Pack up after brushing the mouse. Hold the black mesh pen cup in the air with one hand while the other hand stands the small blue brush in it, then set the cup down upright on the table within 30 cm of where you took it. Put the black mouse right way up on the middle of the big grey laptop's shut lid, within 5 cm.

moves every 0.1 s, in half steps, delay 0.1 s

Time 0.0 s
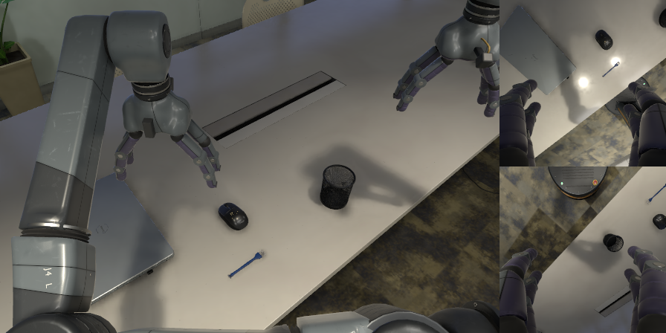C545 R606614420500600500400500508151t522413676i522587676m478587676r478413676e687573355 L466629381500600500600500491151t522588676i522412676m478412676r478588676e456608286

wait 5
R500500500
hold
hold
hold
R500502500t500501500i500499500m500499500r500501500 L503500499500498500500t500499500i500501500m500501500r500499500
R499512502494506501500t500505500i500495500m500495500r500505500 L507508500500490500500t500491500i500509500m500509500r500491500
R498528506487514501500 L513518501500482500500t500488500i500512500m500512500r500488500e501514498
R497544512482520503500t500504500i500496500m500496500r500504500 L519528503500472500500t500489500i500511500m500511500r500489500e502518501
R497552517478524505500t500503500i500496500m500496500r500504500 L524534503500466500500t500493500i500511500m500511500r500489500e502518501
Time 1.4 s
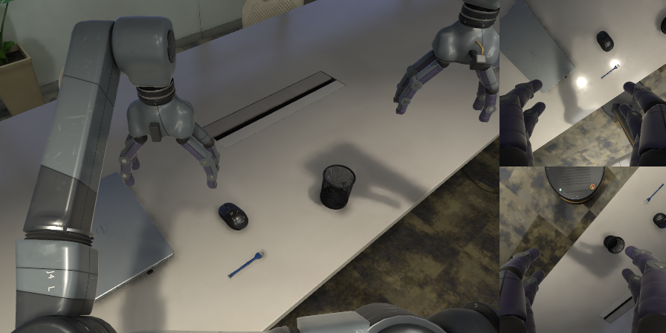C545 R606618420499600494401500515145t522417676i522582676m478582676r478418676e685574356 L468632381500600500600500501135t522577676i522423676m478423676r478577676e456609285

R498556515477526507500t500503500 L527536503500464500500t500495500i500511500m500511500r500489500
R499556513477528507500t500499500i500499500m500499500r500501500 L526536500500464500500t500495500i500511500m500511500r500489500
R499556513476528508500t500505501i500490502m500490502r500510502 L526534500500464500500t500494500i500511500m500511500r500489500e502514497
R498558515478526509500t500501500i500500499m500500499r500500499 L525536502500464500500t500493500i500511500m500511500r500489500
R498558515479526511500t500505501i500493501m500493501r500507501 L527536503501464498500t500492500i500511500m500511500r500489500
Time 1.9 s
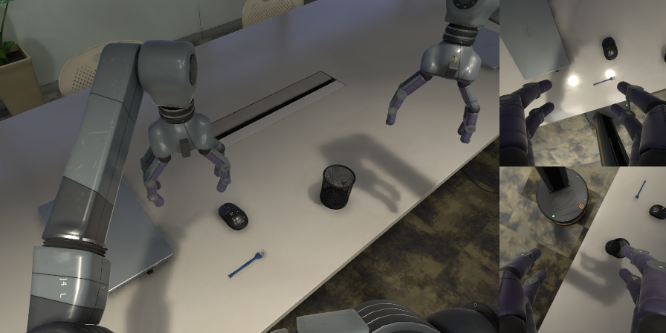C545 R604633424489596473408500540133t522422677i522575677m478575677r478425677e679585361 L475642382500600500594500535108t522567676i522440676m478440676r478560676e457613285

R498558515480526513500t500499499i500505499m500505499r500495499 L525538502501464498500t500491500i500512500m500512500r500488500
R499556513480526513500i500504499m500504499r500496499 L525536502500464500500t500491500i500512497m500512497r500488497
R499556513480528513500 L525534502500464500500t500491500i500512491m500512491r500488491
R499556513480528516500 L528536501500464500500t500491500i500512483m500512483r500488483
R499558513482526517500 L525536502500464500500t500491499i500511484m500511484r500489484
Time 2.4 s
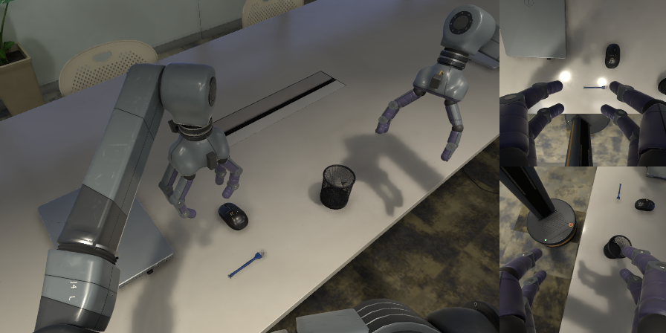C545 R603649427469586460421501561137t522422676i522578676m478578676r478422676e677598363 L482652383500600500576500565074t522553676i522459670m478459670r478541670e457614284

R500558512484526518500 L525536502500464500500t500489490i500510489m500510489r500490489
R500556512484528518500 L527536503501464498500t500488485i500510496m500510496r500490496e502512501
R500556512486528519500 L526536500501462498500t500488483i500509499m500509499r500491499
R498558511486526519500 L525534502500462500500t500489489i500505500m500505500r500495500
R496556510487526520500 L525536502500464500500t500492495i500503500m500503500r500497500
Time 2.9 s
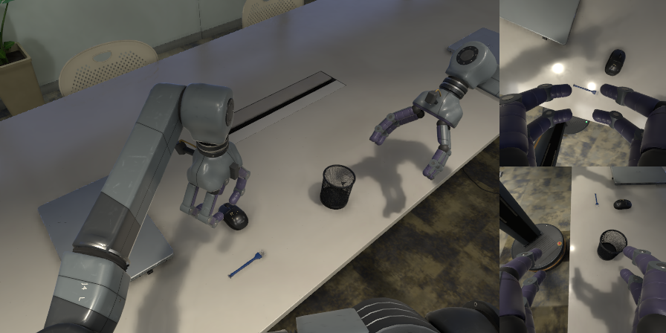C545 R601664430445572458439500579138t522422676i522579676m478579676r478421676e680613362 L489662383500600500548500587039t522534659i522475656m478475656r478525656e457616284

R494556510486526522500 L525536502500464500500t500494499
R489554510488526523500 L525536502500464500500t500495500
R486554508491528522500 L525536502500464500500t500495500
R481552507492528524500 L525536502501464498500
R477550507492528524500 L528534501503464499500e501506506
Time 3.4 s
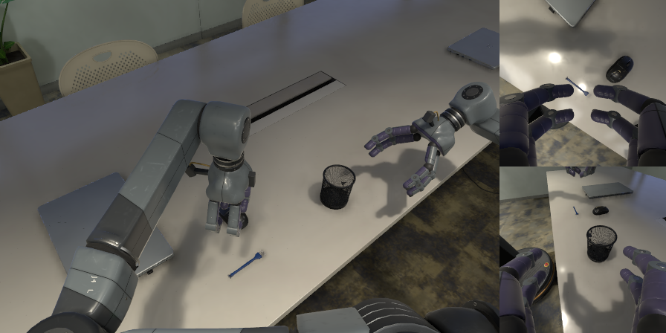C545 R598678433423554467460500592138t522422676i522579676m478579676r478421676e685628357 L496672384500600499516501599028t522524656i522477656m478477656r478523656e457615286

R471546505492528524500 L525536502502464501500e501502510
R467544503494526525500 L524536503500464500500e500496512
R467542503497524524500 L525536502500464500500
R471540505496524521500 L525536502500464500500
R477528502498518515500 L526536500501464498500
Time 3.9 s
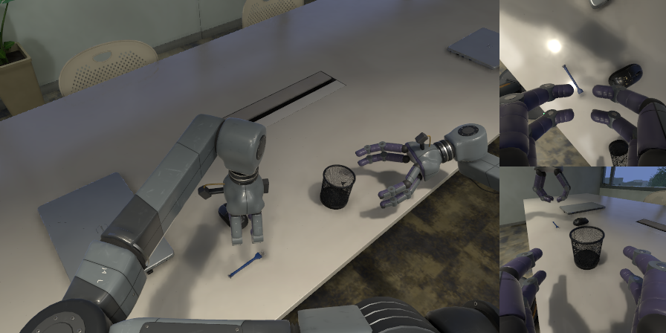C545 R589690435407534484483500599138t522422676i522579676m478579676r478421676e688644349 L503682385499600500481500598027t522523656i522477656m478477656r478523656e457614289

R486518500501512510500 L525536502501462498500
R493506500501506506500 L525536502500462500500
R498502499 L525534502500464500500
L525532502501466498500
L521530501501470498500
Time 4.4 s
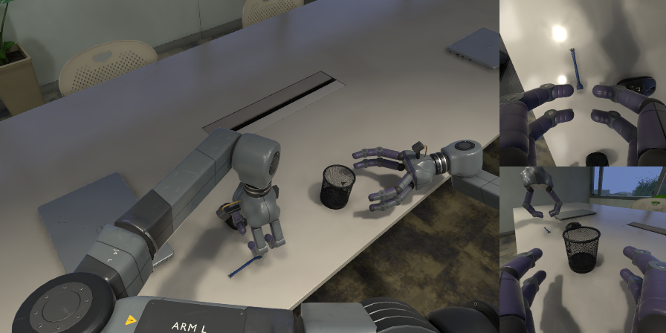C545 R586693436404528491491500600138t522422676i522579676m478579676r478421676e688650345 L509691385500600499452500588027t522523656i522477656m478477656r478523656e457610295

L516522501500478500500
L511514502502486501500
L504506500500492500500
L501500498501498498500
hold
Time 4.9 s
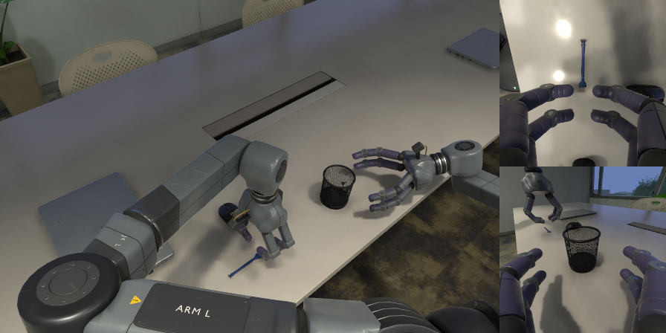C545 R586693436404528491491500600138t522422676i522579676m478579676r478421676e688650345 L513696386500600500436500577027t522523656i522477656m478477656r478523656e457606299

L500500500
R497500501t500506500i500496500m500496500r500504500 L500502500
R482504498t500507500i500495500m500495500r500505500 L498516499
R465506495i500495500m500495500r500505500 L498532496500498500500
R450510492t500501501i500495501m500495501r500505501 L496544495
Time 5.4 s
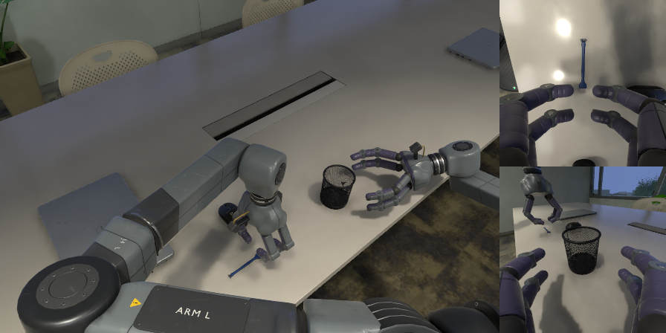C545 R584693435404528491491500600128t522428676i522575676m478575676r478425676e687650345 L513699386500600500436500577027t522523656i522477656m478477656r478523656e457607299

R443512493t500510502i500481503m500481503r500519503 L496548495500498500500
R445514494t500499500i500497500m500497500r500503500 L497540498
R451514495t500507501i500486501m500486501r500514501 L498526499
R464512497t500495499i500509498m500509498r500491498 L500512500
R476506497t500497499
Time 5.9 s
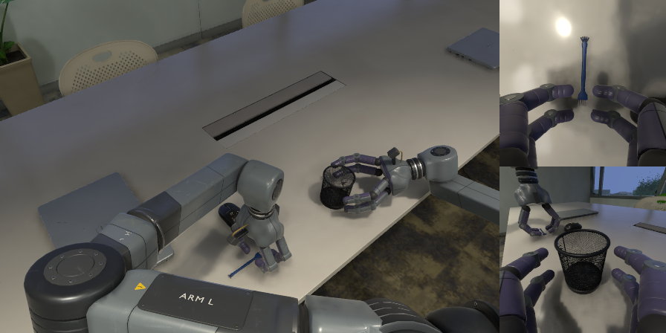C545 R570697434404528491491500600109t522433677i522561678m478561678r478439678e679652347 L512709385500600500435500576027t522523656i522477656m478477656r478523656e457604302

R488502500
Ri500504499m500504499r500496499
hold
hold
Rt500508500i500496500m500496500r500504500
Rt500507500i500495500m500495500r500505500 L500504500
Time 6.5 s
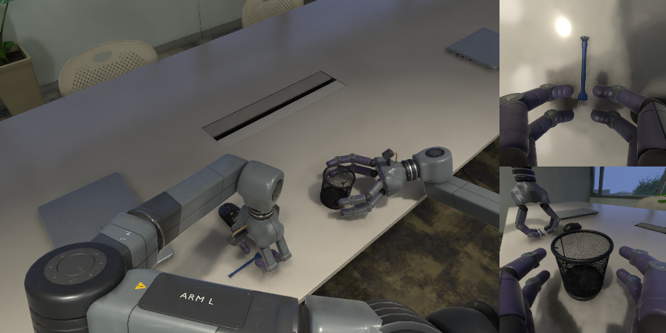C545 R567698434404528491491500600123t522429676i522572676m478572676r478428676e676653347 L512709385500600500435500576027t522523656i522477656m478477656r478523656e457604302

Ri500495500m500495500r500505500 L500508500
Ri500494500m500494500r500505500 L500510500
Ri500494500m500494500r500506500 L500510500
Ri500494500m500494500r500506500 L501510498
Rt500502500i500494500m500494500r500506500 L501510498
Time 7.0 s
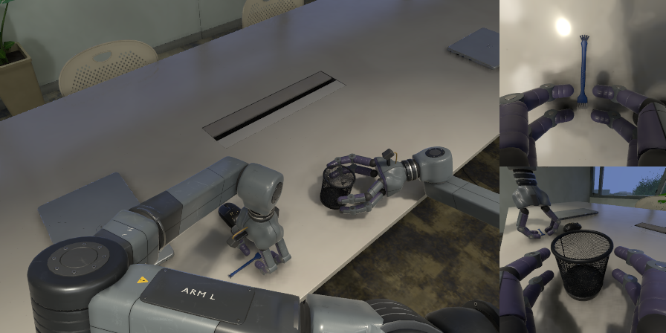C545 R567698434404528491491500600108t522436676i522563676m478563676r478437676e676653347 L512711385500600500435500576027t522523656i522477656m478477656r478523656e458603304

Rt500503500i500494500m500494500r500506500 L500510500
Rt500504500i500494500m500494500r500506500 L500500500
Rt500504500i500494500m500494500r500506500 Lt500501500
Rt500504500i500494500m500494500r500506500
Rt500504500i500495500m500495500r500505500
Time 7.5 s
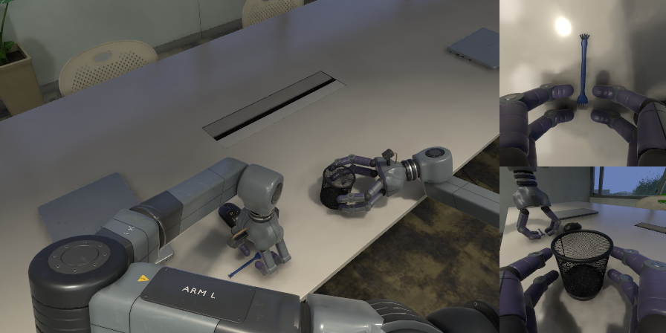C545 R567698434404528491491500600094t522441676i522554676m478554676r478446676e676653347 L512711385500600500435500576027t522523656i522477656m478477656r478523656e458603304

Rt500504500i500495500m500495500r500505500
Rt500504500i500495500m500495500r500505500
Rt500504500i500495500m500495500r500505500 Lt500496500i500503500m500503500r500497500
Rt500505500i500500501m500495500r500501500 L501500498t500495500i500505500m500505500r500495500
Rt500505500m500500501 Lt500495500i500505500m500505500r500495500
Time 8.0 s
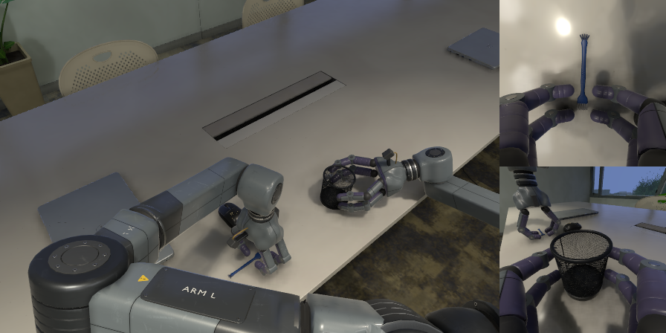C545 R567698434404528491491500600082t522447676i522548676m478548676r478451676e676653347 L512711385500600500435500576024t522521656i522479656m478479656r478521656e458603304

Rt500505500m500501500 Lt500497500i500505500m500505500r500495500
Rt500502500i500496499m500495500r500504500 Lt500497500i500505500m500505500r500495500
Rt500504500i500490499m500489499r500509500 Lt500497500i500505500m500505500r500495500
Rt500507499i500485498m500484498r500513499 Lt500497500i500505500m500505500r500495500
Rt500508499r500513499 Lt500496500i500505500m500505500r500495500
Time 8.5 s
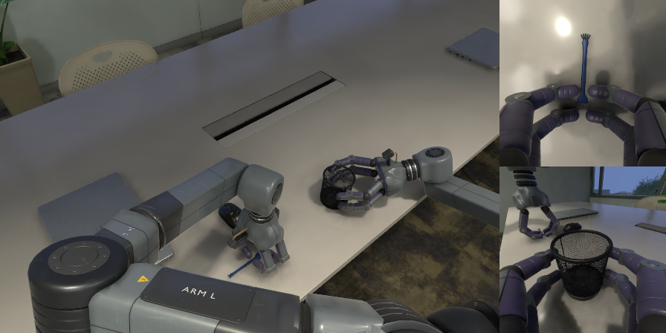C545 R567697434404528491491500600078t522450676i522548676m478547676r478452676e676653347 L512711385500600500435500576010t522516656i522486656m478486656r478514656e458603304

Ri500488498 Lt500496500i500505500m500505500r500495500
Lt500496500i500505500m500505500r500495500
Lt500496500i500501500m500504500r500496500
Lt500499498i500502498m500502498r500498498
Lt500498498i500505497m500504497r500496497
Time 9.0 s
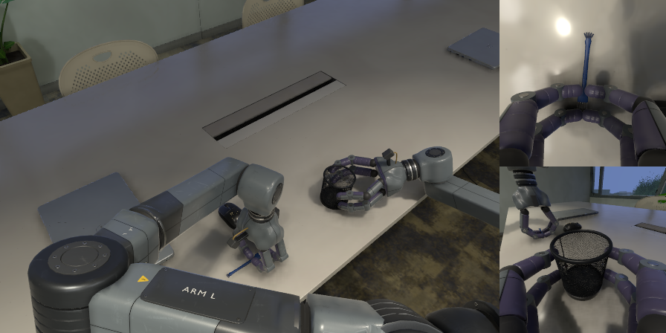C545 R567697434404528491491500600077t522450676i522547676m478546676r478452676e676652347 L512711385500600500435500576002t522511657i522490657m478492657r478508657e458603304

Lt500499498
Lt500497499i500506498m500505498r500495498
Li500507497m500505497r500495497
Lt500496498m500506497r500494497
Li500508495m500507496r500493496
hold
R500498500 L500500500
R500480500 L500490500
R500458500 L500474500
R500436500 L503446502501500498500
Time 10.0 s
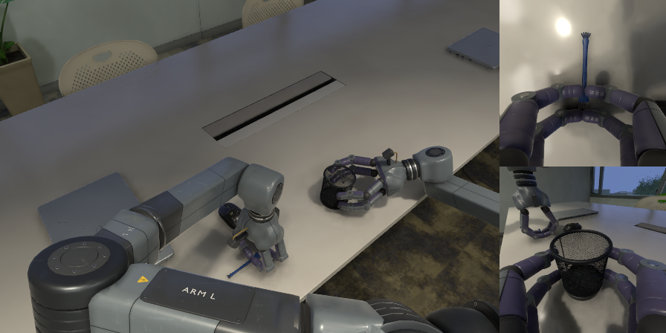C545 R567696434404528491491500600077t522450676i522547676m478546676r478452676e677652347 L512711385500600500435500576001t522511656i522491656m478493655r478507655e458603303

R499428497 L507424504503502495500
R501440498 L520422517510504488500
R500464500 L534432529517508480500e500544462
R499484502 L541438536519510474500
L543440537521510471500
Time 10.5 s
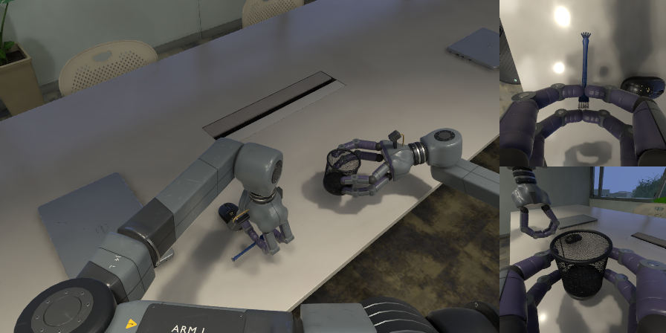C545 R567682433404528491491500600077t522450676i522547676m478546676r478452676e684647348 L515695388507600506437500577001t522511656i522491656m478493655r478507655e457613293

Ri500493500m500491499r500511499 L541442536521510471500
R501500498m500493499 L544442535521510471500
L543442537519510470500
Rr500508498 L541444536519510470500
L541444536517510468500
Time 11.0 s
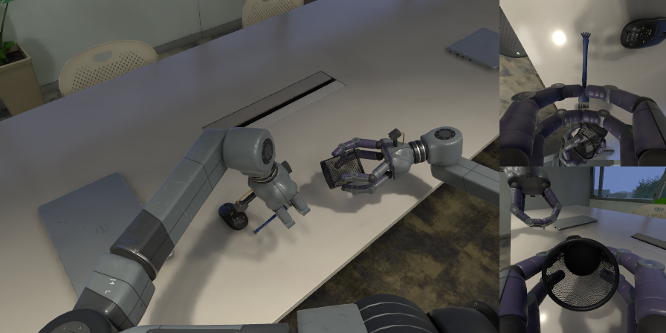C545 R567681434404528491491500600070t522454676i522543676m478540675r478457676e684647348 L528678398534592522445500583001t522511656i522491656m478493655r478507655e458620289

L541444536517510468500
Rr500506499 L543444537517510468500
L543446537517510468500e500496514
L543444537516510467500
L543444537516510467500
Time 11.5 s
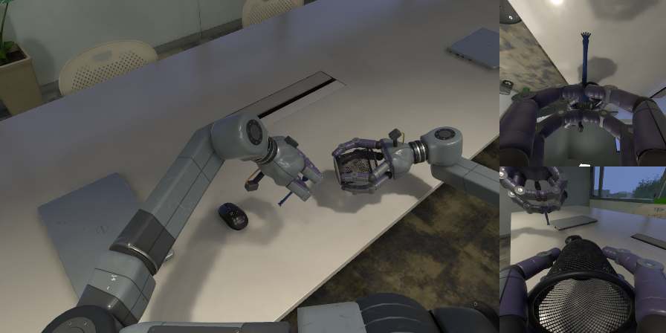C545 R567681434404528491491500600068t522455675i522542676m478539675r478459675e684647348 L541660410562571532454500589001t522511656i522491656m478493655r478507655e458621292

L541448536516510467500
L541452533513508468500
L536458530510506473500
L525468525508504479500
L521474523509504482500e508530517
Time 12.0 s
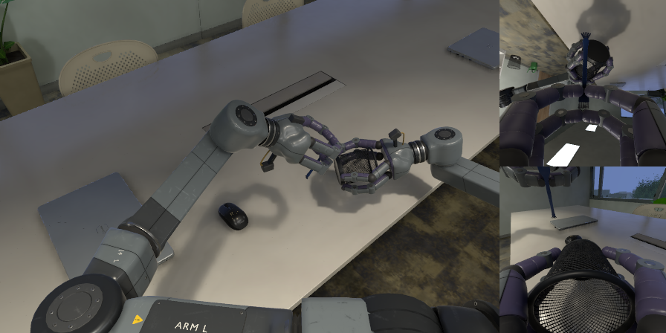C545 R567681434404528491491500600068t522455675i522542676m478539675r478459675e684647348 L553646419582548533462501593001t522511656i522491656m478493655r478507655e458616299

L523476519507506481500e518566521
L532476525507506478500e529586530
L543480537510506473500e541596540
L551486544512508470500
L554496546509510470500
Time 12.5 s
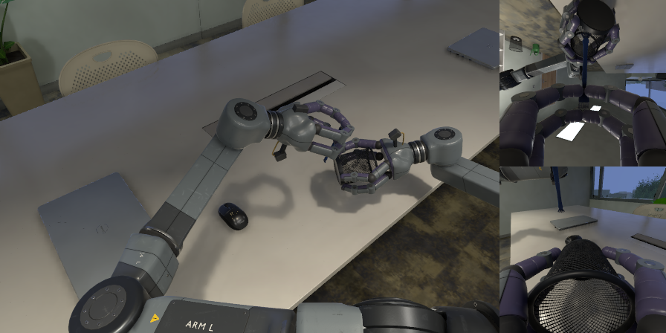C545 R567681434404528491491500600068t522455675i522542676m478539675r478459675e684647348 L561638426591528531468500595001t522511656i522491656m478493655r478507655e464633307

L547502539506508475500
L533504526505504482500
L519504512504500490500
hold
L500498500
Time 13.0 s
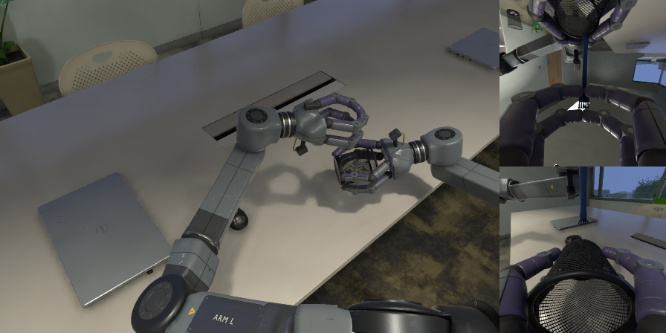C545 R567681434404528491491500600068t522455675i522542676m478539675r478459675e684647348 L571638435596507526474500597001t522511656i522491656m478493655r478507655e477650317

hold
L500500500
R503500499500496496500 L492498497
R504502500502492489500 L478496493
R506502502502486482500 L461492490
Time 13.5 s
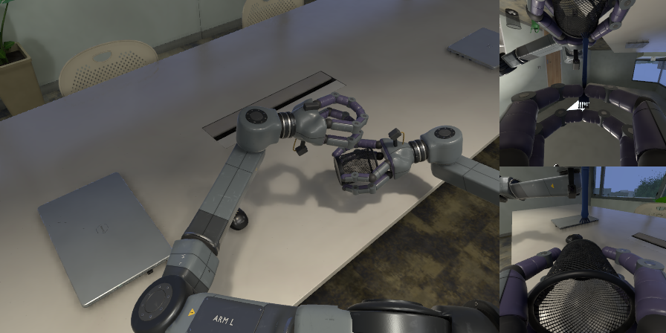C545 R568681434405530490489500599068t522455675i522542676m478539675r478459675e684647349 L570637435596507526473500596001t522511656i522491656m478493655r478507655e477650317

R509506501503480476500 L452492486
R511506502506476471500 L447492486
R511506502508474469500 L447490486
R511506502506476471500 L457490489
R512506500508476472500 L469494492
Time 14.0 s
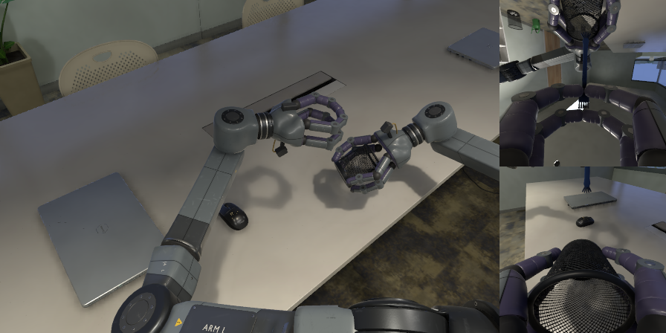C545 R571683434418552474469499595068t522455675i522542676m478539675r478459675e675635357 L557635431596507527473500596001t522511656i522491656m478493655r478507655e471645311

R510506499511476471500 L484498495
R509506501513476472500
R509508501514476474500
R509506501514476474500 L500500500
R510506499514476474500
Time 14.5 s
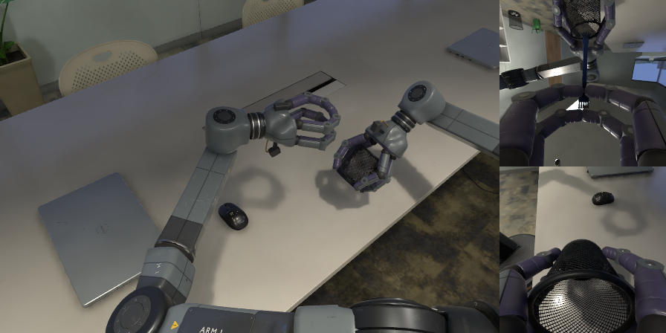C545 R574686433441573465449499586068t522455675i522542676m478539675r478459675e661625362 L554635430596507526473500596001t522511656i522491656m478493655r478507655e470644309

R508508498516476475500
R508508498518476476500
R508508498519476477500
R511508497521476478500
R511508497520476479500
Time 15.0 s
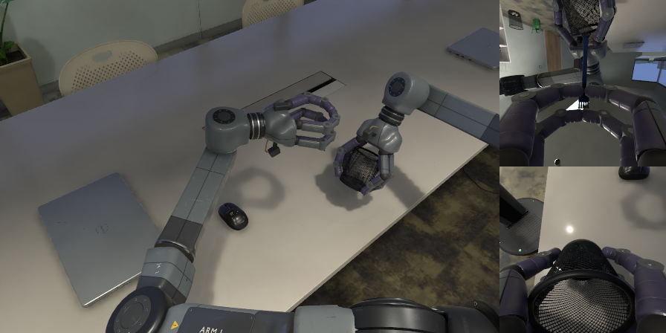C545 R578689433467589468430500572068t522455675i522542676m478539675r478459675e652617363 L554635430596507526473500596001t522511656i522491656m478493655r478507655e470644309

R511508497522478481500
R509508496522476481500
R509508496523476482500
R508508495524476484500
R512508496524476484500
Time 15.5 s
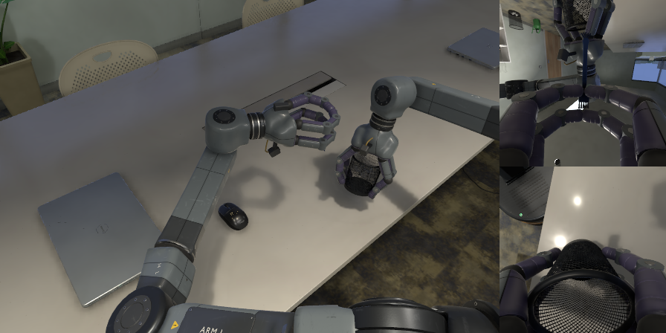C545 R581692433489598483416500554068t522455675i522542676m478539675r478459675e655610364 L554635430596507526473500596001t522511656i522491656m478493655r478507655e470644309

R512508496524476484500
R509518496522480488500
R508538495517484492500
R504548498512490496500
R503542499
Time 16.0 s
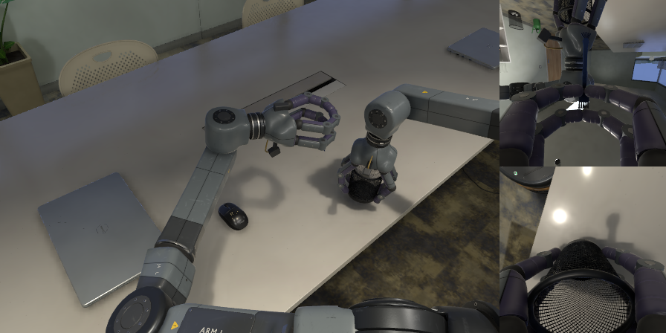C545 R584699433501600502407500538068t522455675i522542676m478539675r478459675e661605364 L554635430596507526473500596001t522511656i522491656m478493655r478507655e470644309

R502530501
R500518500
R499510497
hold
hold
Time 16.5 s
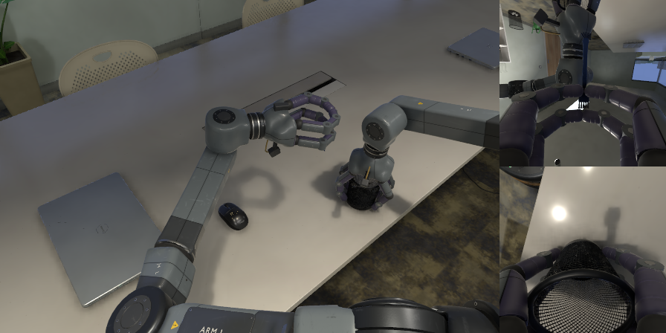C545 R584705433501600503407500537068t522455675i522542676m478539675r478459675e660608364 L554635430596507526473500596001t522511656i522491656m478493655r478507655e470644309

R500500500
hold
Rt500502500i500497500m500497500r500503500
Rt500499500i500499500m500499500r500501500
Rt500498500i500501500m500502500r500499500
Rt500497500i500503500m500503500r500497500
Rt500496500i500504500m500504500r500496500 Lt500496498i500509494
Rt500493500i500510500m500511500r500491500
Rt500489500i500514500m500516500r500486500
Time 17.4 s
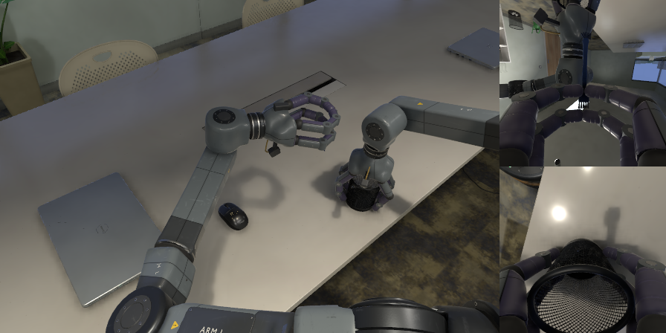C545 R584705433501600503407500537074t522452676i522545676m478542675r478456675e660608364 L554635430596507526473500596001t522511656i522491656m478493655r478507655e470644309

Rt500492501
Rt500496500m500508500r500493500
hold
hold
hold
R500492500497502501500t500493500i500507500m500508500r500492500
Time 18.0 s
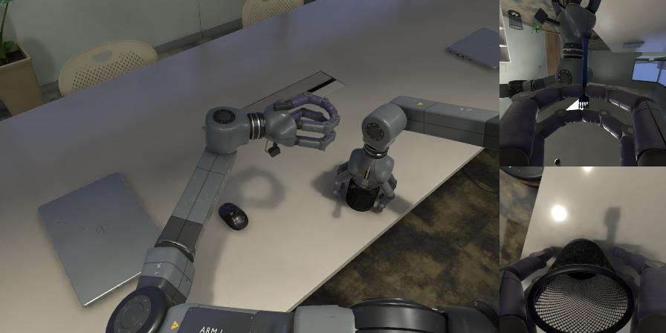C545 R584705433501600503407500537097t522442676i522558676m478558676r478442675e660608364 L554635430596507526473500596001t522512656i522491656m478493655r478507655e470644309

R502478501493506503500t500490500i500510500m500511500r500489500
R502476501486512508500
R503486502479518511500r500496500
R503496502475522513500
R505498503474522515500
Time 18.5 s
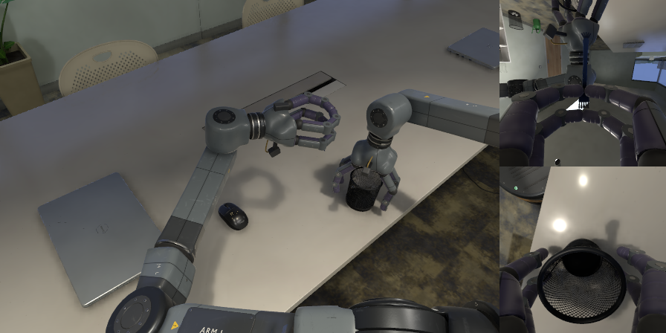C545 R584701433495599491412500547116t522432676i522568676m478568676r478432676e659610364 L554635430596507526473500596001t522512656i522491656m478493655r478507655e470644309

R505498503475522517500
R504498500477522518500
R504498500477522518500
R503498502477524518500
R503500502478524519500
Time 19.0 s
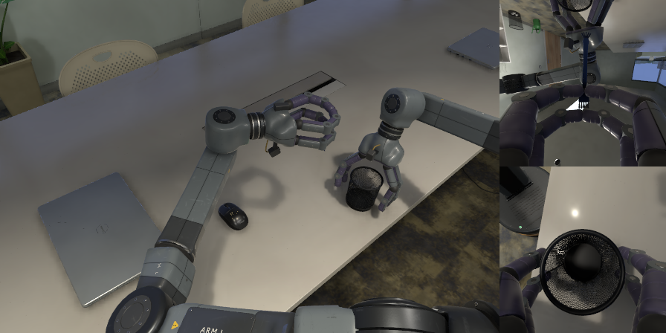C545 R585701433475593471424500565117t522432676i522568676m478568676r478432676e656618363 L554635430596507526473500596001t522512656i522491656m478493655r478507655e470644309

R506500502480522521500
R507498500481522523500
R506498499481524523500
R506500502482524524500
R504500500484522525500
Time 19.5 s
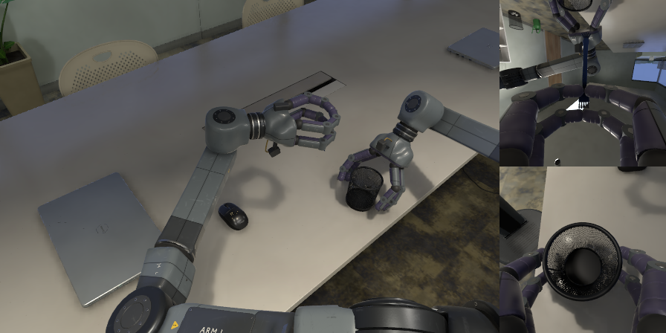C545 R585700433451579463440500580117t522432676i522568676m478568676r478432676e657626361 L554635430596507526473500596001t522512656i522491656m478493655r478507655e470644309

R506500499484522525500
R504498498486522526500
R505500496487524528500
R506500499487524528500
R506500499489522529500
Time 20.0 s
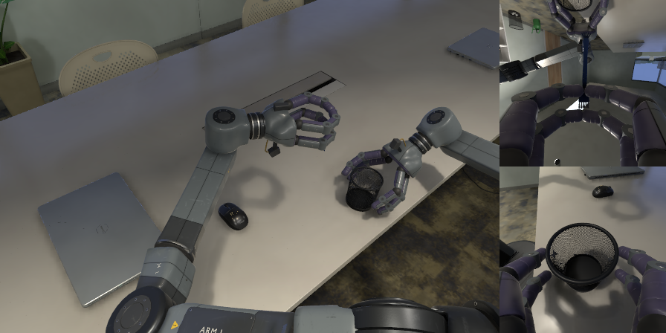C545 R585699432426559467459500591117t522432676i522568676m478568676r478432676e668635358 L554635430596507526473500596001t522512656i522491656m478493655r478507655e470644309

R502500497491522530500
R503500495492524528500
R505500496492524528500
R505500496494522529500
R502502497495520530500
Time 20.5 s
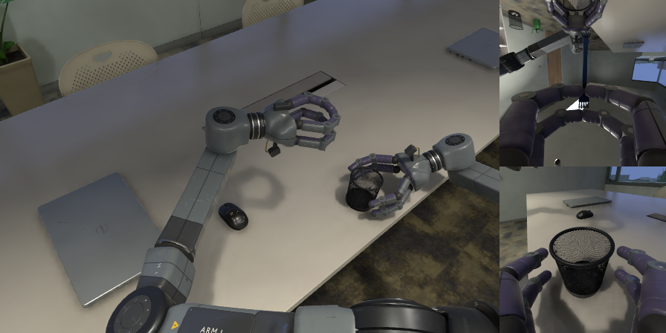C545 R586698432408535480479500598117t522432676i522568676m478568676r478432676e681646350 L554635430596507526473500596001t522512656i522491656m478493655r478507655e470644309

R501500498497518524500
R501500498498512515500
R503500499499508509500
hold
hold
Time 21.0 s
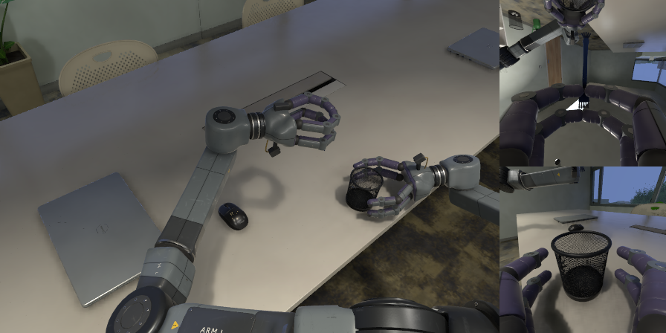C545 R586698432402520491491500600117t522432676i522568676m478568676r478432676e686655342 L554635430596507526473500596001t522512656i522491656m478493655r478507655e470644309

hold
Rt500508500i500495500m500494500r500506500
hold
Rm500494500r500506500
Rt500501500i500495500m500494500r500506500
Rt500499500i500495500m500494500r500506500
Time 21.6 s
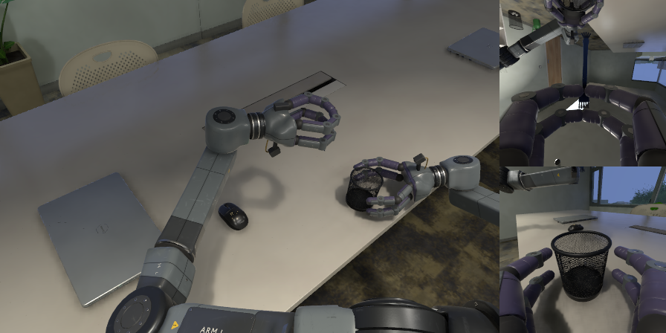C545 R586698432402519491491500600104t522440676i522563676m478562676r478438676e686655342 L554635430596507526473500596001t522512656i522491656m478493655r478507655e470644309

Rt500501500i500495500m500494500r500506500
Rt500502500i500495500m500494500r500506500
Rt500504500i500495500m500494500r500506500
Rt500504500i500495500m500494500r500506500
Rt500504500i500495500m500495500r500505500
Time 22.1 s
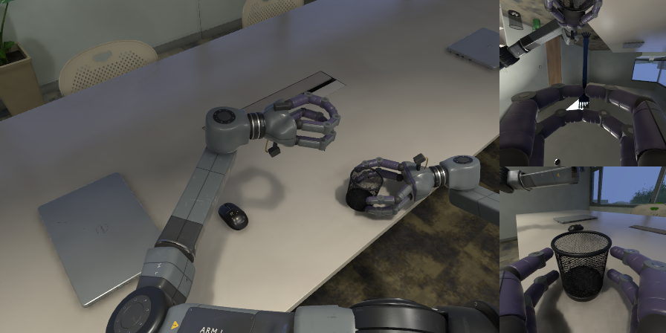C545 R586698432402520491491500600094t522442676i522556676m478553675r478447675e686655342 L554635430596507526473500596001t522512656i522491656m478493655r478507655e470644309

Rt500504500i500495500m500495500r500505500
Rt500504500i500495500m500495500r500505500
Rt500505500i500495500m500495500r500505500
Rt500505500i500495500m500500501r500500501
Rt500505500i500501500
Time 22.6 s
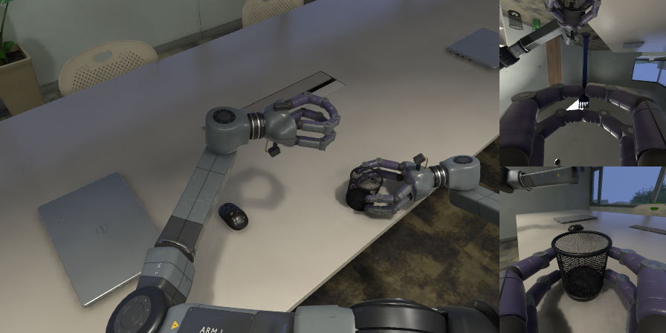C545 R586698432402520491491500600082t522449676i522550676m478548676r478451676e686655342 L554635430596507526473500596001t522512656i522491656m478493655r478507655e470644309

Rt500502500i500497500m500496500r500504500
Rt500504500i500491499m500490499r500509499
Rt500507499i500485498m500485498r500513498
Rt500508499m500485498r500514498
Rm500487498
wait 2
R498476499 L521500501500506500500
R498454499 L544502502500510500500
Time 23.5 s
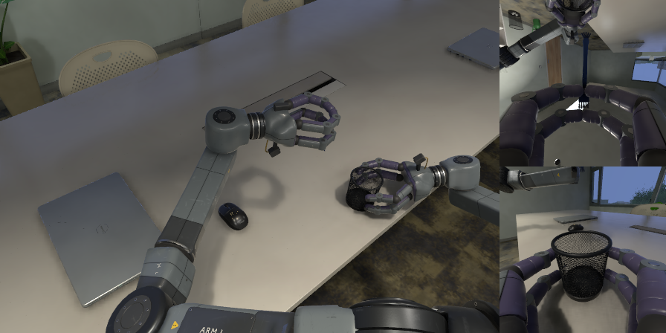C545 R586698432402520491491500600078t522450676i522548676m478547676r478452676e686655342 L554635430596507526473500596001t522512656i522491656m478493655r478507655e470644309

R502434501 L569504503500514500500
R503430499 L586506507500516500500
R502442501 L593506506500518500500
R500466500 L591508505500518500500
R500484500 L584508506500518500500
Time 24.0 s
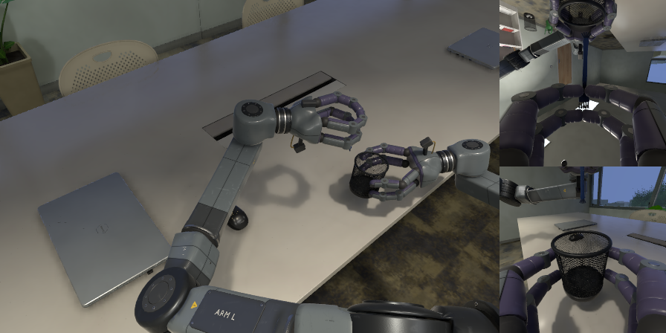C545 R586684432402520492491500600078t522450676i522548676m478547676r478452676e693651342 L570636431599507515485500599001t522512656i522491656m478493655r478507655e479649322

L573506504500516500500
L551504501499510502500
L531502500499504502500
L512500500502502501500
L503500499
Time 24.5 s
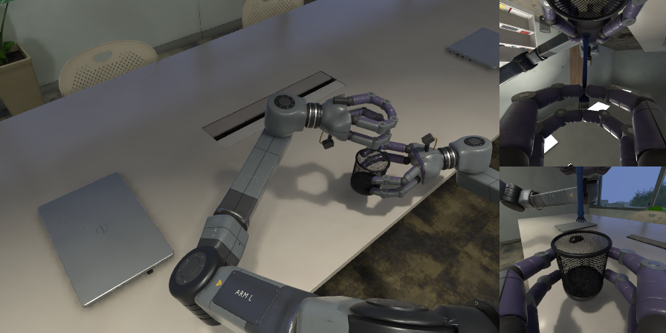C545 R586681433402520491491500600078t522450676i522548676m478547676r478452676e694650342 L590638432600507501499501600001t522512656i522491656m478493655r478507655e489652333

L500500500
hold
L500502500
L500522500
L500544500
L500564500
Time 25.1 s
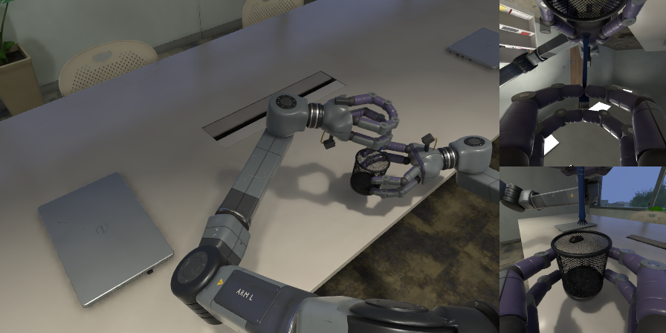C545 R586681432402520491491500600078t522450676i522548676m478547676r478452676e694650342 L590638432600507500500500600001t522512656i522491656m478493655r478507655e489652333

L500572500
L501566498
L501548498
L500536500
L500526500
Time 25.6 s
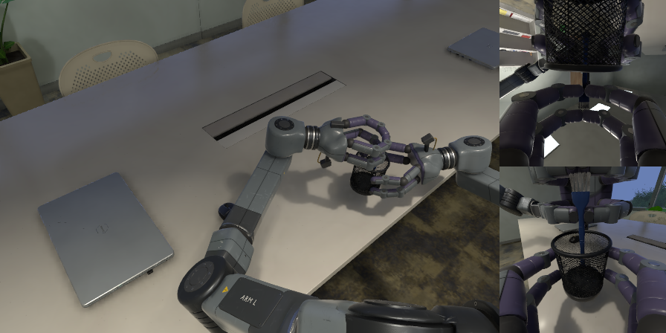C545 R586681432402520491491500600078t522450676i522548676m478547676r478452676e694650342 L590656432600507500500500600001t522512656i522491656m478493655r478507655e492657331

L500514500
hold
hold
hold
hold
Lt500496498i500508495m500506497r500494497
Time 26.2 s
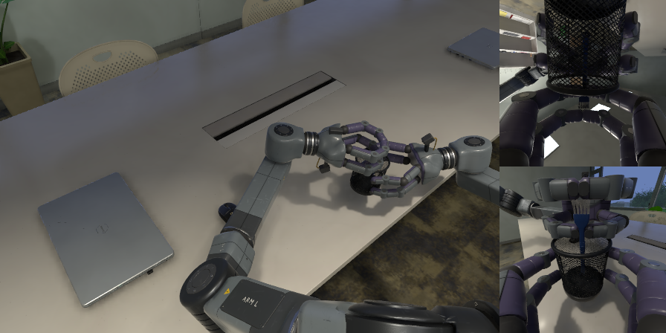C545 R586681432402520491491500600078t522450676i522548676m478547676r478452676e694650342 L590660432600507500500500600001t522512656i522491656m478493655r478507655e493658331

Lt500504506i500500503m500497506r500503506
Lt500526518i500473519m500472520r500529520
Lt500552522i500451524m500447524r500553524
Lt500561513i500436516m500436514r500564514
Lt500546501i500450502m500447500r500553500
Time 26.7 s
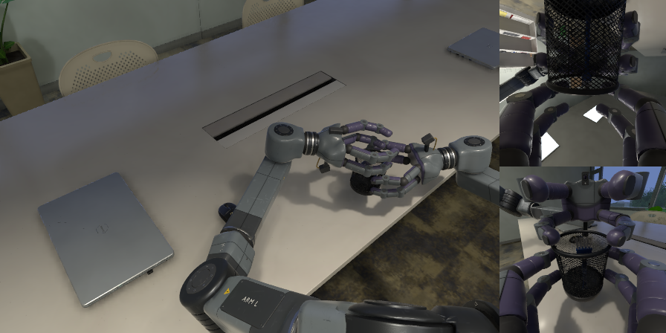C545 R586681432402520491491500600078t522450676i522548676m478547676r478452676e694650342 L590660432600507500500500600075t522551678i522457678m478454679r478546679e493658331

Lt500524497i500472497
Lt500510497i500484496m500486496
Lt500505499i500491498m500495499
Lt500501500
Lt500501500
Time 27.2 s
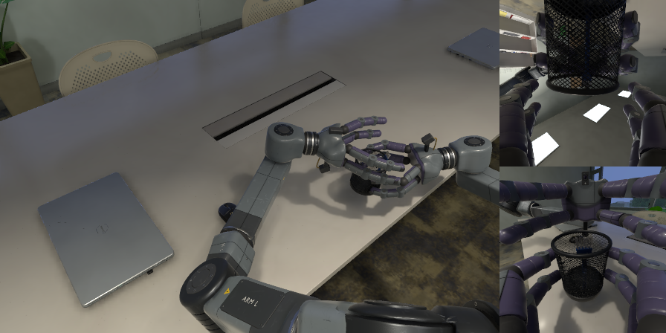C545 R586681432402520491491500600078t522450676i522548676m478547676r478452676e694650342 L590660432600507500500500600151t522588676i522413676m478412676r478587676e493658331

R501502498 L498498499t500494500i500504500m500504500r500496500
R501520498 L486492500498504506500t500487500i500512500m500512500r500488500
R500542500 L466484502500508514500t500488500i500512500m500511500r500488500
R498556499 L447478502502512523500t500491500i500511500m500511500r500489500
R500562500 L436480500502516527500t500495500i500511500m500511500r500489500
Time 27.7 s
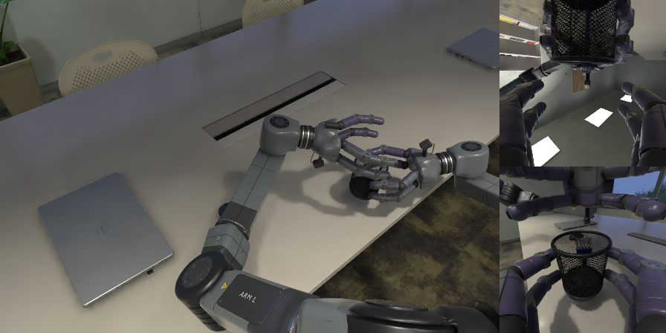C545 R586685432402520491491500600078t522450676i522548676m478547676r478452676e692651342 L587658432599512498502500600133t522576676i522423676m478423676r478576676e491655332

R500550500 L430486499502518530500t500496500i500511500m500511500r500489500
R500534500 L430496494503520533500t500495500i500511500m500511500r500489500
R498520499 L432508492506520532500t500493500i500511500m500511500r500489500
R501514498 L433518491509518531500t500492500i500511500m500511500r500488500
R500506500 L434524489509518531500t500491500i500505500m500510500r500495500
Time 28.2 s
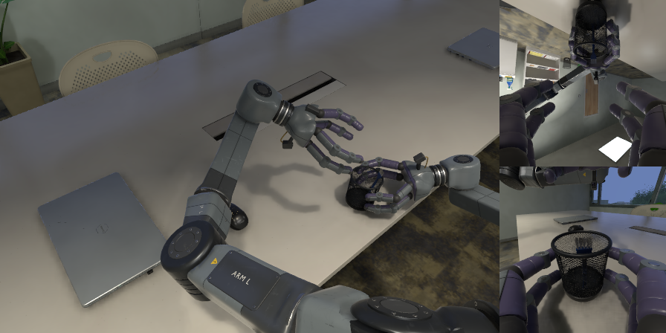C545 R586697432402519491491500600078t522450676i522548676m478547676r478452676e686655342 L566658431589542482520500598105t522565676i522442676m478441676r478558676e485641339

Rt500507499i500490499m500489498r500511499 L434526489509518531500t500491500i500505500m500504500r500495500
R500500500t500503500i500496500m500496500r500504500 L435528487509520531500t500491500i500504500m500504500r500497500
Rt500499500i500501500m500501500r500499500 L435528487509520531500t500503500i500502500m500502500r500498500
Rt500498500i500502500m500502500r500498500 L435528487511518531500t500500499i500507500m500509500r500493500
Rt500497500i500503500m500503500r500497500 L435528487512518529500t500497500i500501500m500501500r500499500
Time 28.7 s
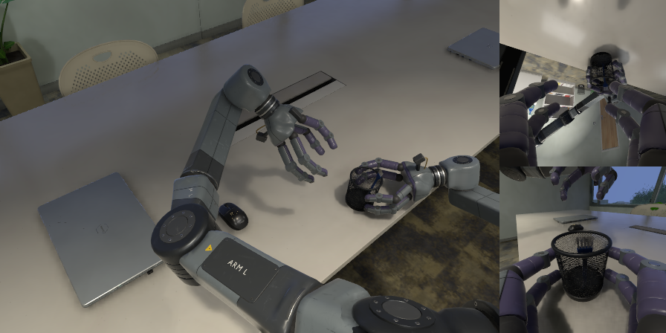C545 R586698432402520491491500600080t522449676i522549676m478548676r478451676e686655342 L549666427572564473535500594088t522555676i522448676m478449676r478552676e482633341

Rt500496500i500504500m500504500r500496500 L433528486513518527500t500495500
R503500499t500490500i500511500m500512500r500489500 L436528486515518528500t500499500i500499500r500502500
R519496500t500483500i500518500m500519500r500482500 L436528486515518528500t500497500i500499500
R541490502t500484500i500518500m500519500r500482500 L436528486515518528500
R561484505i500511500 L436530486516518527500
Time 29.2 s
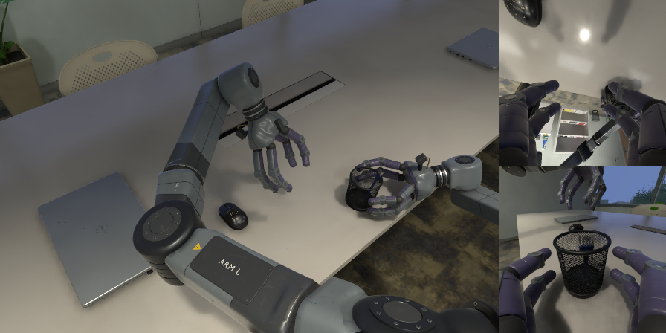C545 R588697432402520491491500600111t522434676i522564676m478564676r478436676e687655342 L529675423545585473552500586083t522552676i522450676m478450676r478550676e477627338

R571480507t500497500 L434530485519518526500
R575470505 L434530485519518526500
R573458504 L435530483520518524500
R565448505 L435530483520518524500
R556444505 L434528485521518523500
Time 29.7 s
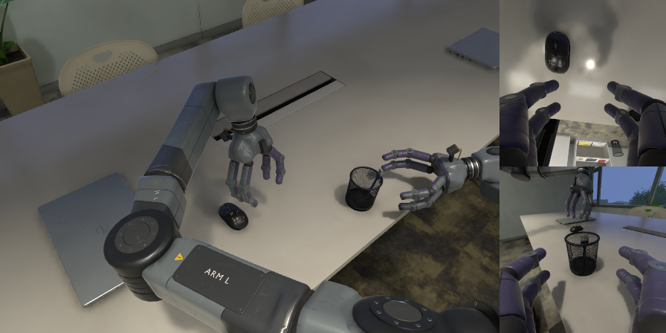C545 R608689434402520492492500600124t522428676i522571676m478572676r478428676e697651340 L510684419519597484565500576082t522551676i522450676m478450676r478550676e469621329

R538454503 L437528484521516520500
R522470502 L443526485519514519500
R509486501 L457520489515512514500
R504496500 L473512495509508508500
L488506497504504505500
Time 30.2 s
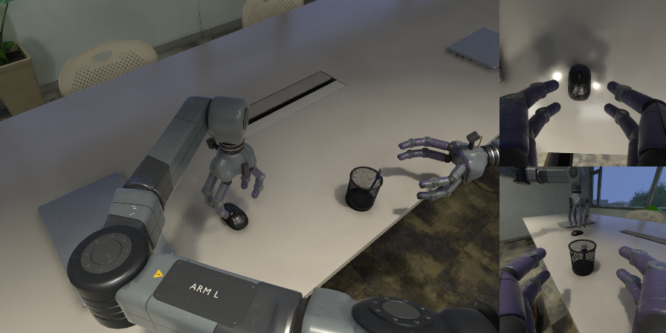C545 R615681435402520491491500600124t522428676i522572676m478572676r478428676e704647339 L495691416501600499575500566082t522551676i522450676m478450676r478550676e462615317

L498502499
hold
hold
L497520501500498500500
L494540501t500496500i500504500m500504500r500496500
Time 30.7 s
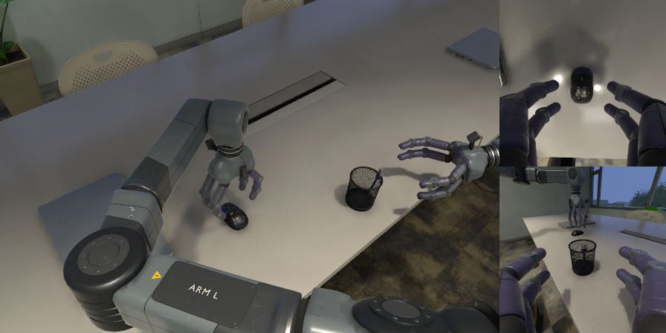C545 R615681435402520491491500600124t522428676i522572676m478572676r478428676e704647339 L494692416500600500576500565082t522551676i522450676m478450676r478550676e462614315

L494552501t500497500
L497552501t500494499i500509499m500509499r500491499
L500542500t500499500i500501500m500501500r500499500
L500528500t500495499i500506499m500506499r500494499
L501514498t500500501i500498500m500498500r500502500
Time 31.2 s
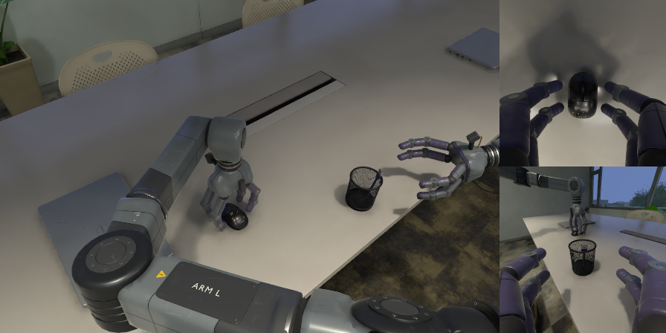C545 R615681435402520491491500600124t522428676i522572676m478572676r478428676e704647339 L493704416500600500575500566071t522546676i522456676m478456676r478544676e463618316

hold
L500500500t500502500
Lt500495499i500505500m500505500r500495500
Li500505500m500505500r500495500
Lt500495500i500505500m500505500r500495500
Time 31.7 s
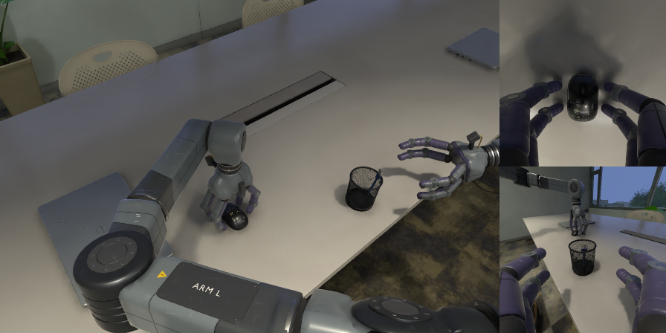C545 R615681435402520491491500600124t522428676i522572676m478572676r478428676e704647339 L493706416500600500575500566067t522543676i522457676m478457676r478543676e463618316

Lt500496500i500505500m500505500r500495500
Lt500496500i500505500m500505500r500495500
Lt500496500i500505500m500505500r500495500
Lt500496500i500505500m500505500r500495500
Lt500496500i500505500m500501500r500500501
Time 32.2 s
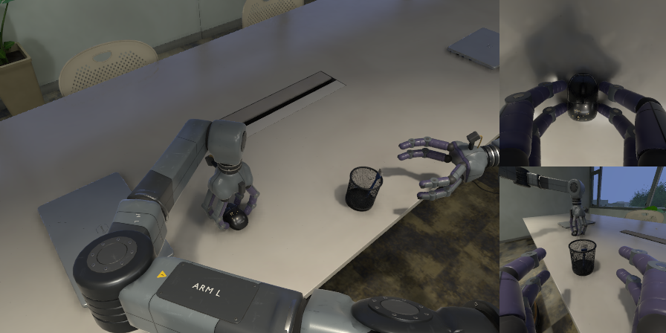C545 R615681435402520491491500600124t522428676i522572676m478572676r478428676e704647339 L493706416500600500575500566054t522537676i522463676m478463676r478537676e463618316

Lt500496500i500505500m500499500r500501500
Lt500501500i500501500m500501500r500499500
Lt500498500i500504499m500507499r500493499
Lt500494499i500509498m500511498r500488498
Lt500491498i500512497m500513497r500486497
Lm500513497
hold
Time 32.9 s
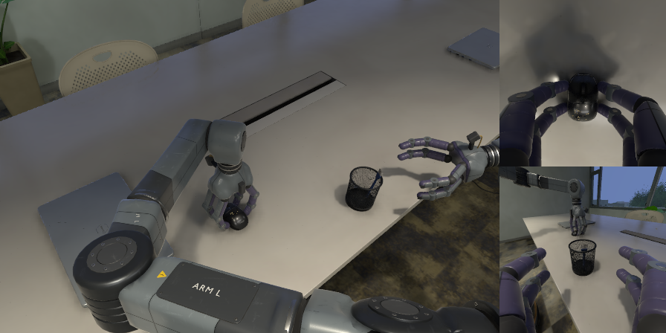C545 R615681435402520491491500600124t522428676i522572676m478572676r478428676e704647339 L493706416500600500575500566046t522532676i522467676m478465676r478535676e463618316

hold
L498472499500498500500
L491444499
L467426496
L438430489
L414452486
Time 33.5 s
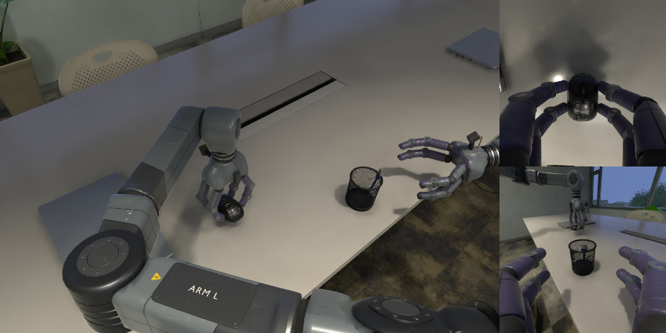C545 R615681435402519491491500600124t522428676i522572676m478572676r478428676e704647339 L488694415500600500575500566046t522533676i522468676m478465676r478535676e461615314

L399480484
L393496482
L393498482
L393500482
L392498484
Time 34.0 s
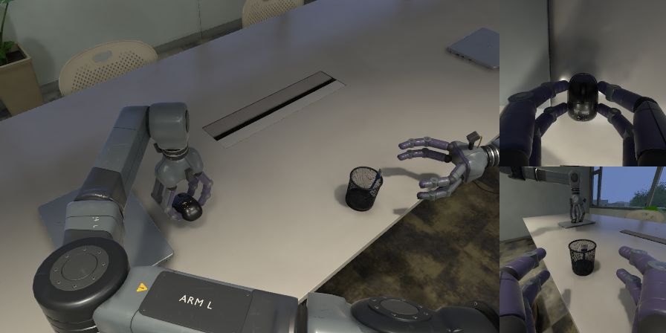C545 R615681435402520491491500600124t522428676i522572676m478572676r478428676e704647339 L463690411500600500575500566046t522533676i522468676m478465676r478535676e458607306

L393500482
L393500482
L393500482
L393498482
L393498482
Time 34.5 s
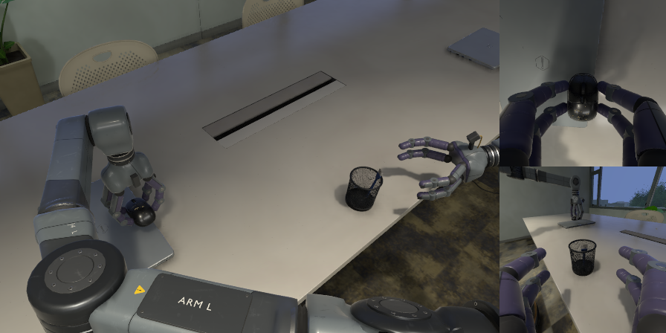C545 R615681435402520491491500600124t522428676i522572676m478572676r478428676e704647339 L431690405501600500575500566046t522533676i522468676m478465676r478535676e458606304

L397502483
L414520486
L435538490
L467544496
L491540499
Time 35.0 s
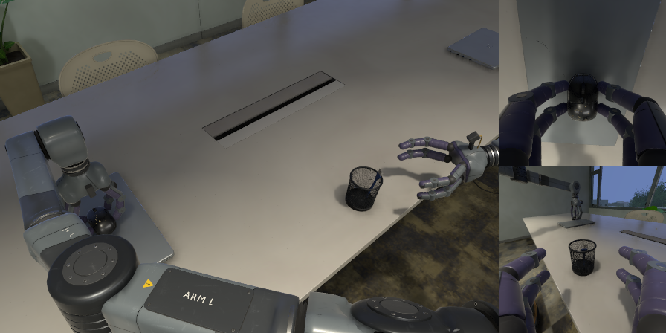C545 R615681435402520491491500600124t522428676i522572676m478572676r478428676e704647339 L408695401501600500575500566046t522533676i522468676m478465676r478535676e460611310

L502528501
L502516501
L501506498
hold
hold
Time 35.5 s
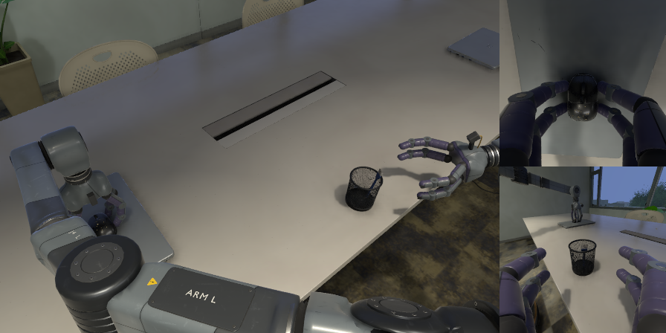C545 R615681435402520491491500600124t522428676i522572676m478572676r478428676e704647339 L408701401500600500575500566046t522532676i522468676m478465676r478535676e460614311

hold
Lt500496499i500506499m500506499r500493499
Lt500501500i500501500m500501500r500499500
Lt500502500i500499500m500499500r500502500
Lt500503500i500497500m500497500r500503500
Lt500503500i500496500m500496500r500504500
Lt500508500i500492500m500492500r500507500
Li500493500m500495500r500505500
L500500500
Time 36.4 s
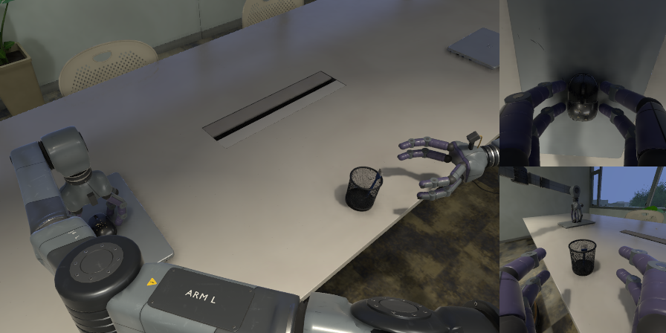C545 R615681435402520491491500600124t522428676i522572676m478572676r478428676e704647339 L408701401500600500575500566060t522540676i522461676m478458676r478541676e460614311

Li500497500
hold
L500488500t500505500i500495500m500495500r500505500
L500466500i500495500
L504442498
L510420492
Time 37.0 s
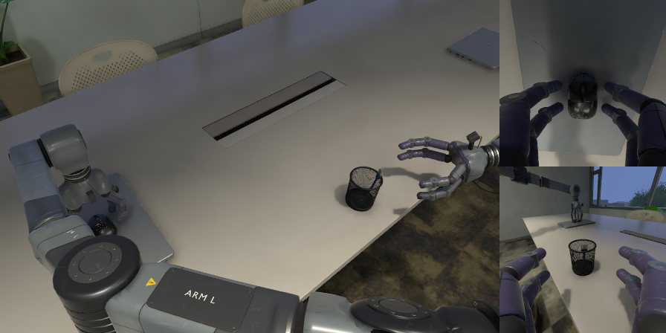C545 R615681435402520491491500600124t522428676i522572676m478572676r478428676e704647339 L408698401500600500575500567073t522546676i522454676m478454676r478546676e460613311

L514412485
L519420481
L520438484
L514460490
L508478495
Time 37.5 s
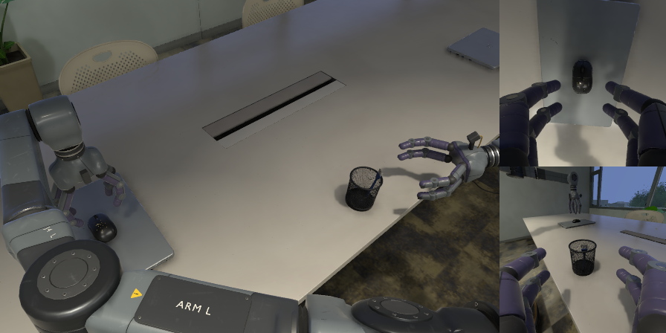C545 R615681435402519491491500600124t522428676i522572676m478572676r478428676e704647339 L412677398499600500575501567075t522547676i522453676m478453676r478547676e457603302

hold
hold
hold
hold
hold
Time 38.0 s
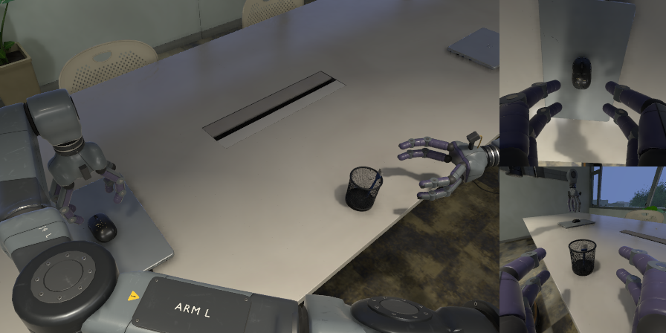C545 R615681435402520491491500600124t522428676i522572676m478572676r478428676e704647339 L412675397500600500575500566075t522547676i522453676m478453676r478547676e457602301

hold
hold
hold
hold
hold
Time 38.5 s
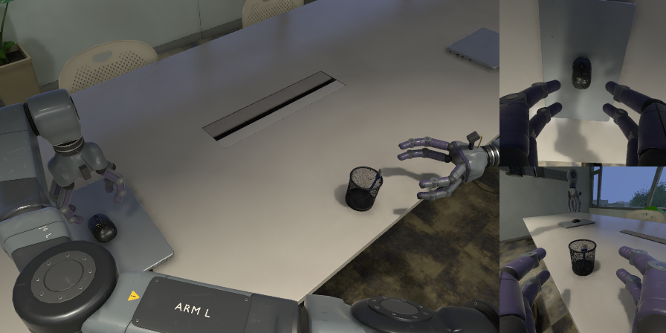C545 R615681435402520491491500600124t522428676i522572676m478572676r478428676e704647339 L412675397500600500575500566075t522547676i522453676m478453676r478547676e457602301

hold
hold
hold
hold
hold
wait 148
done
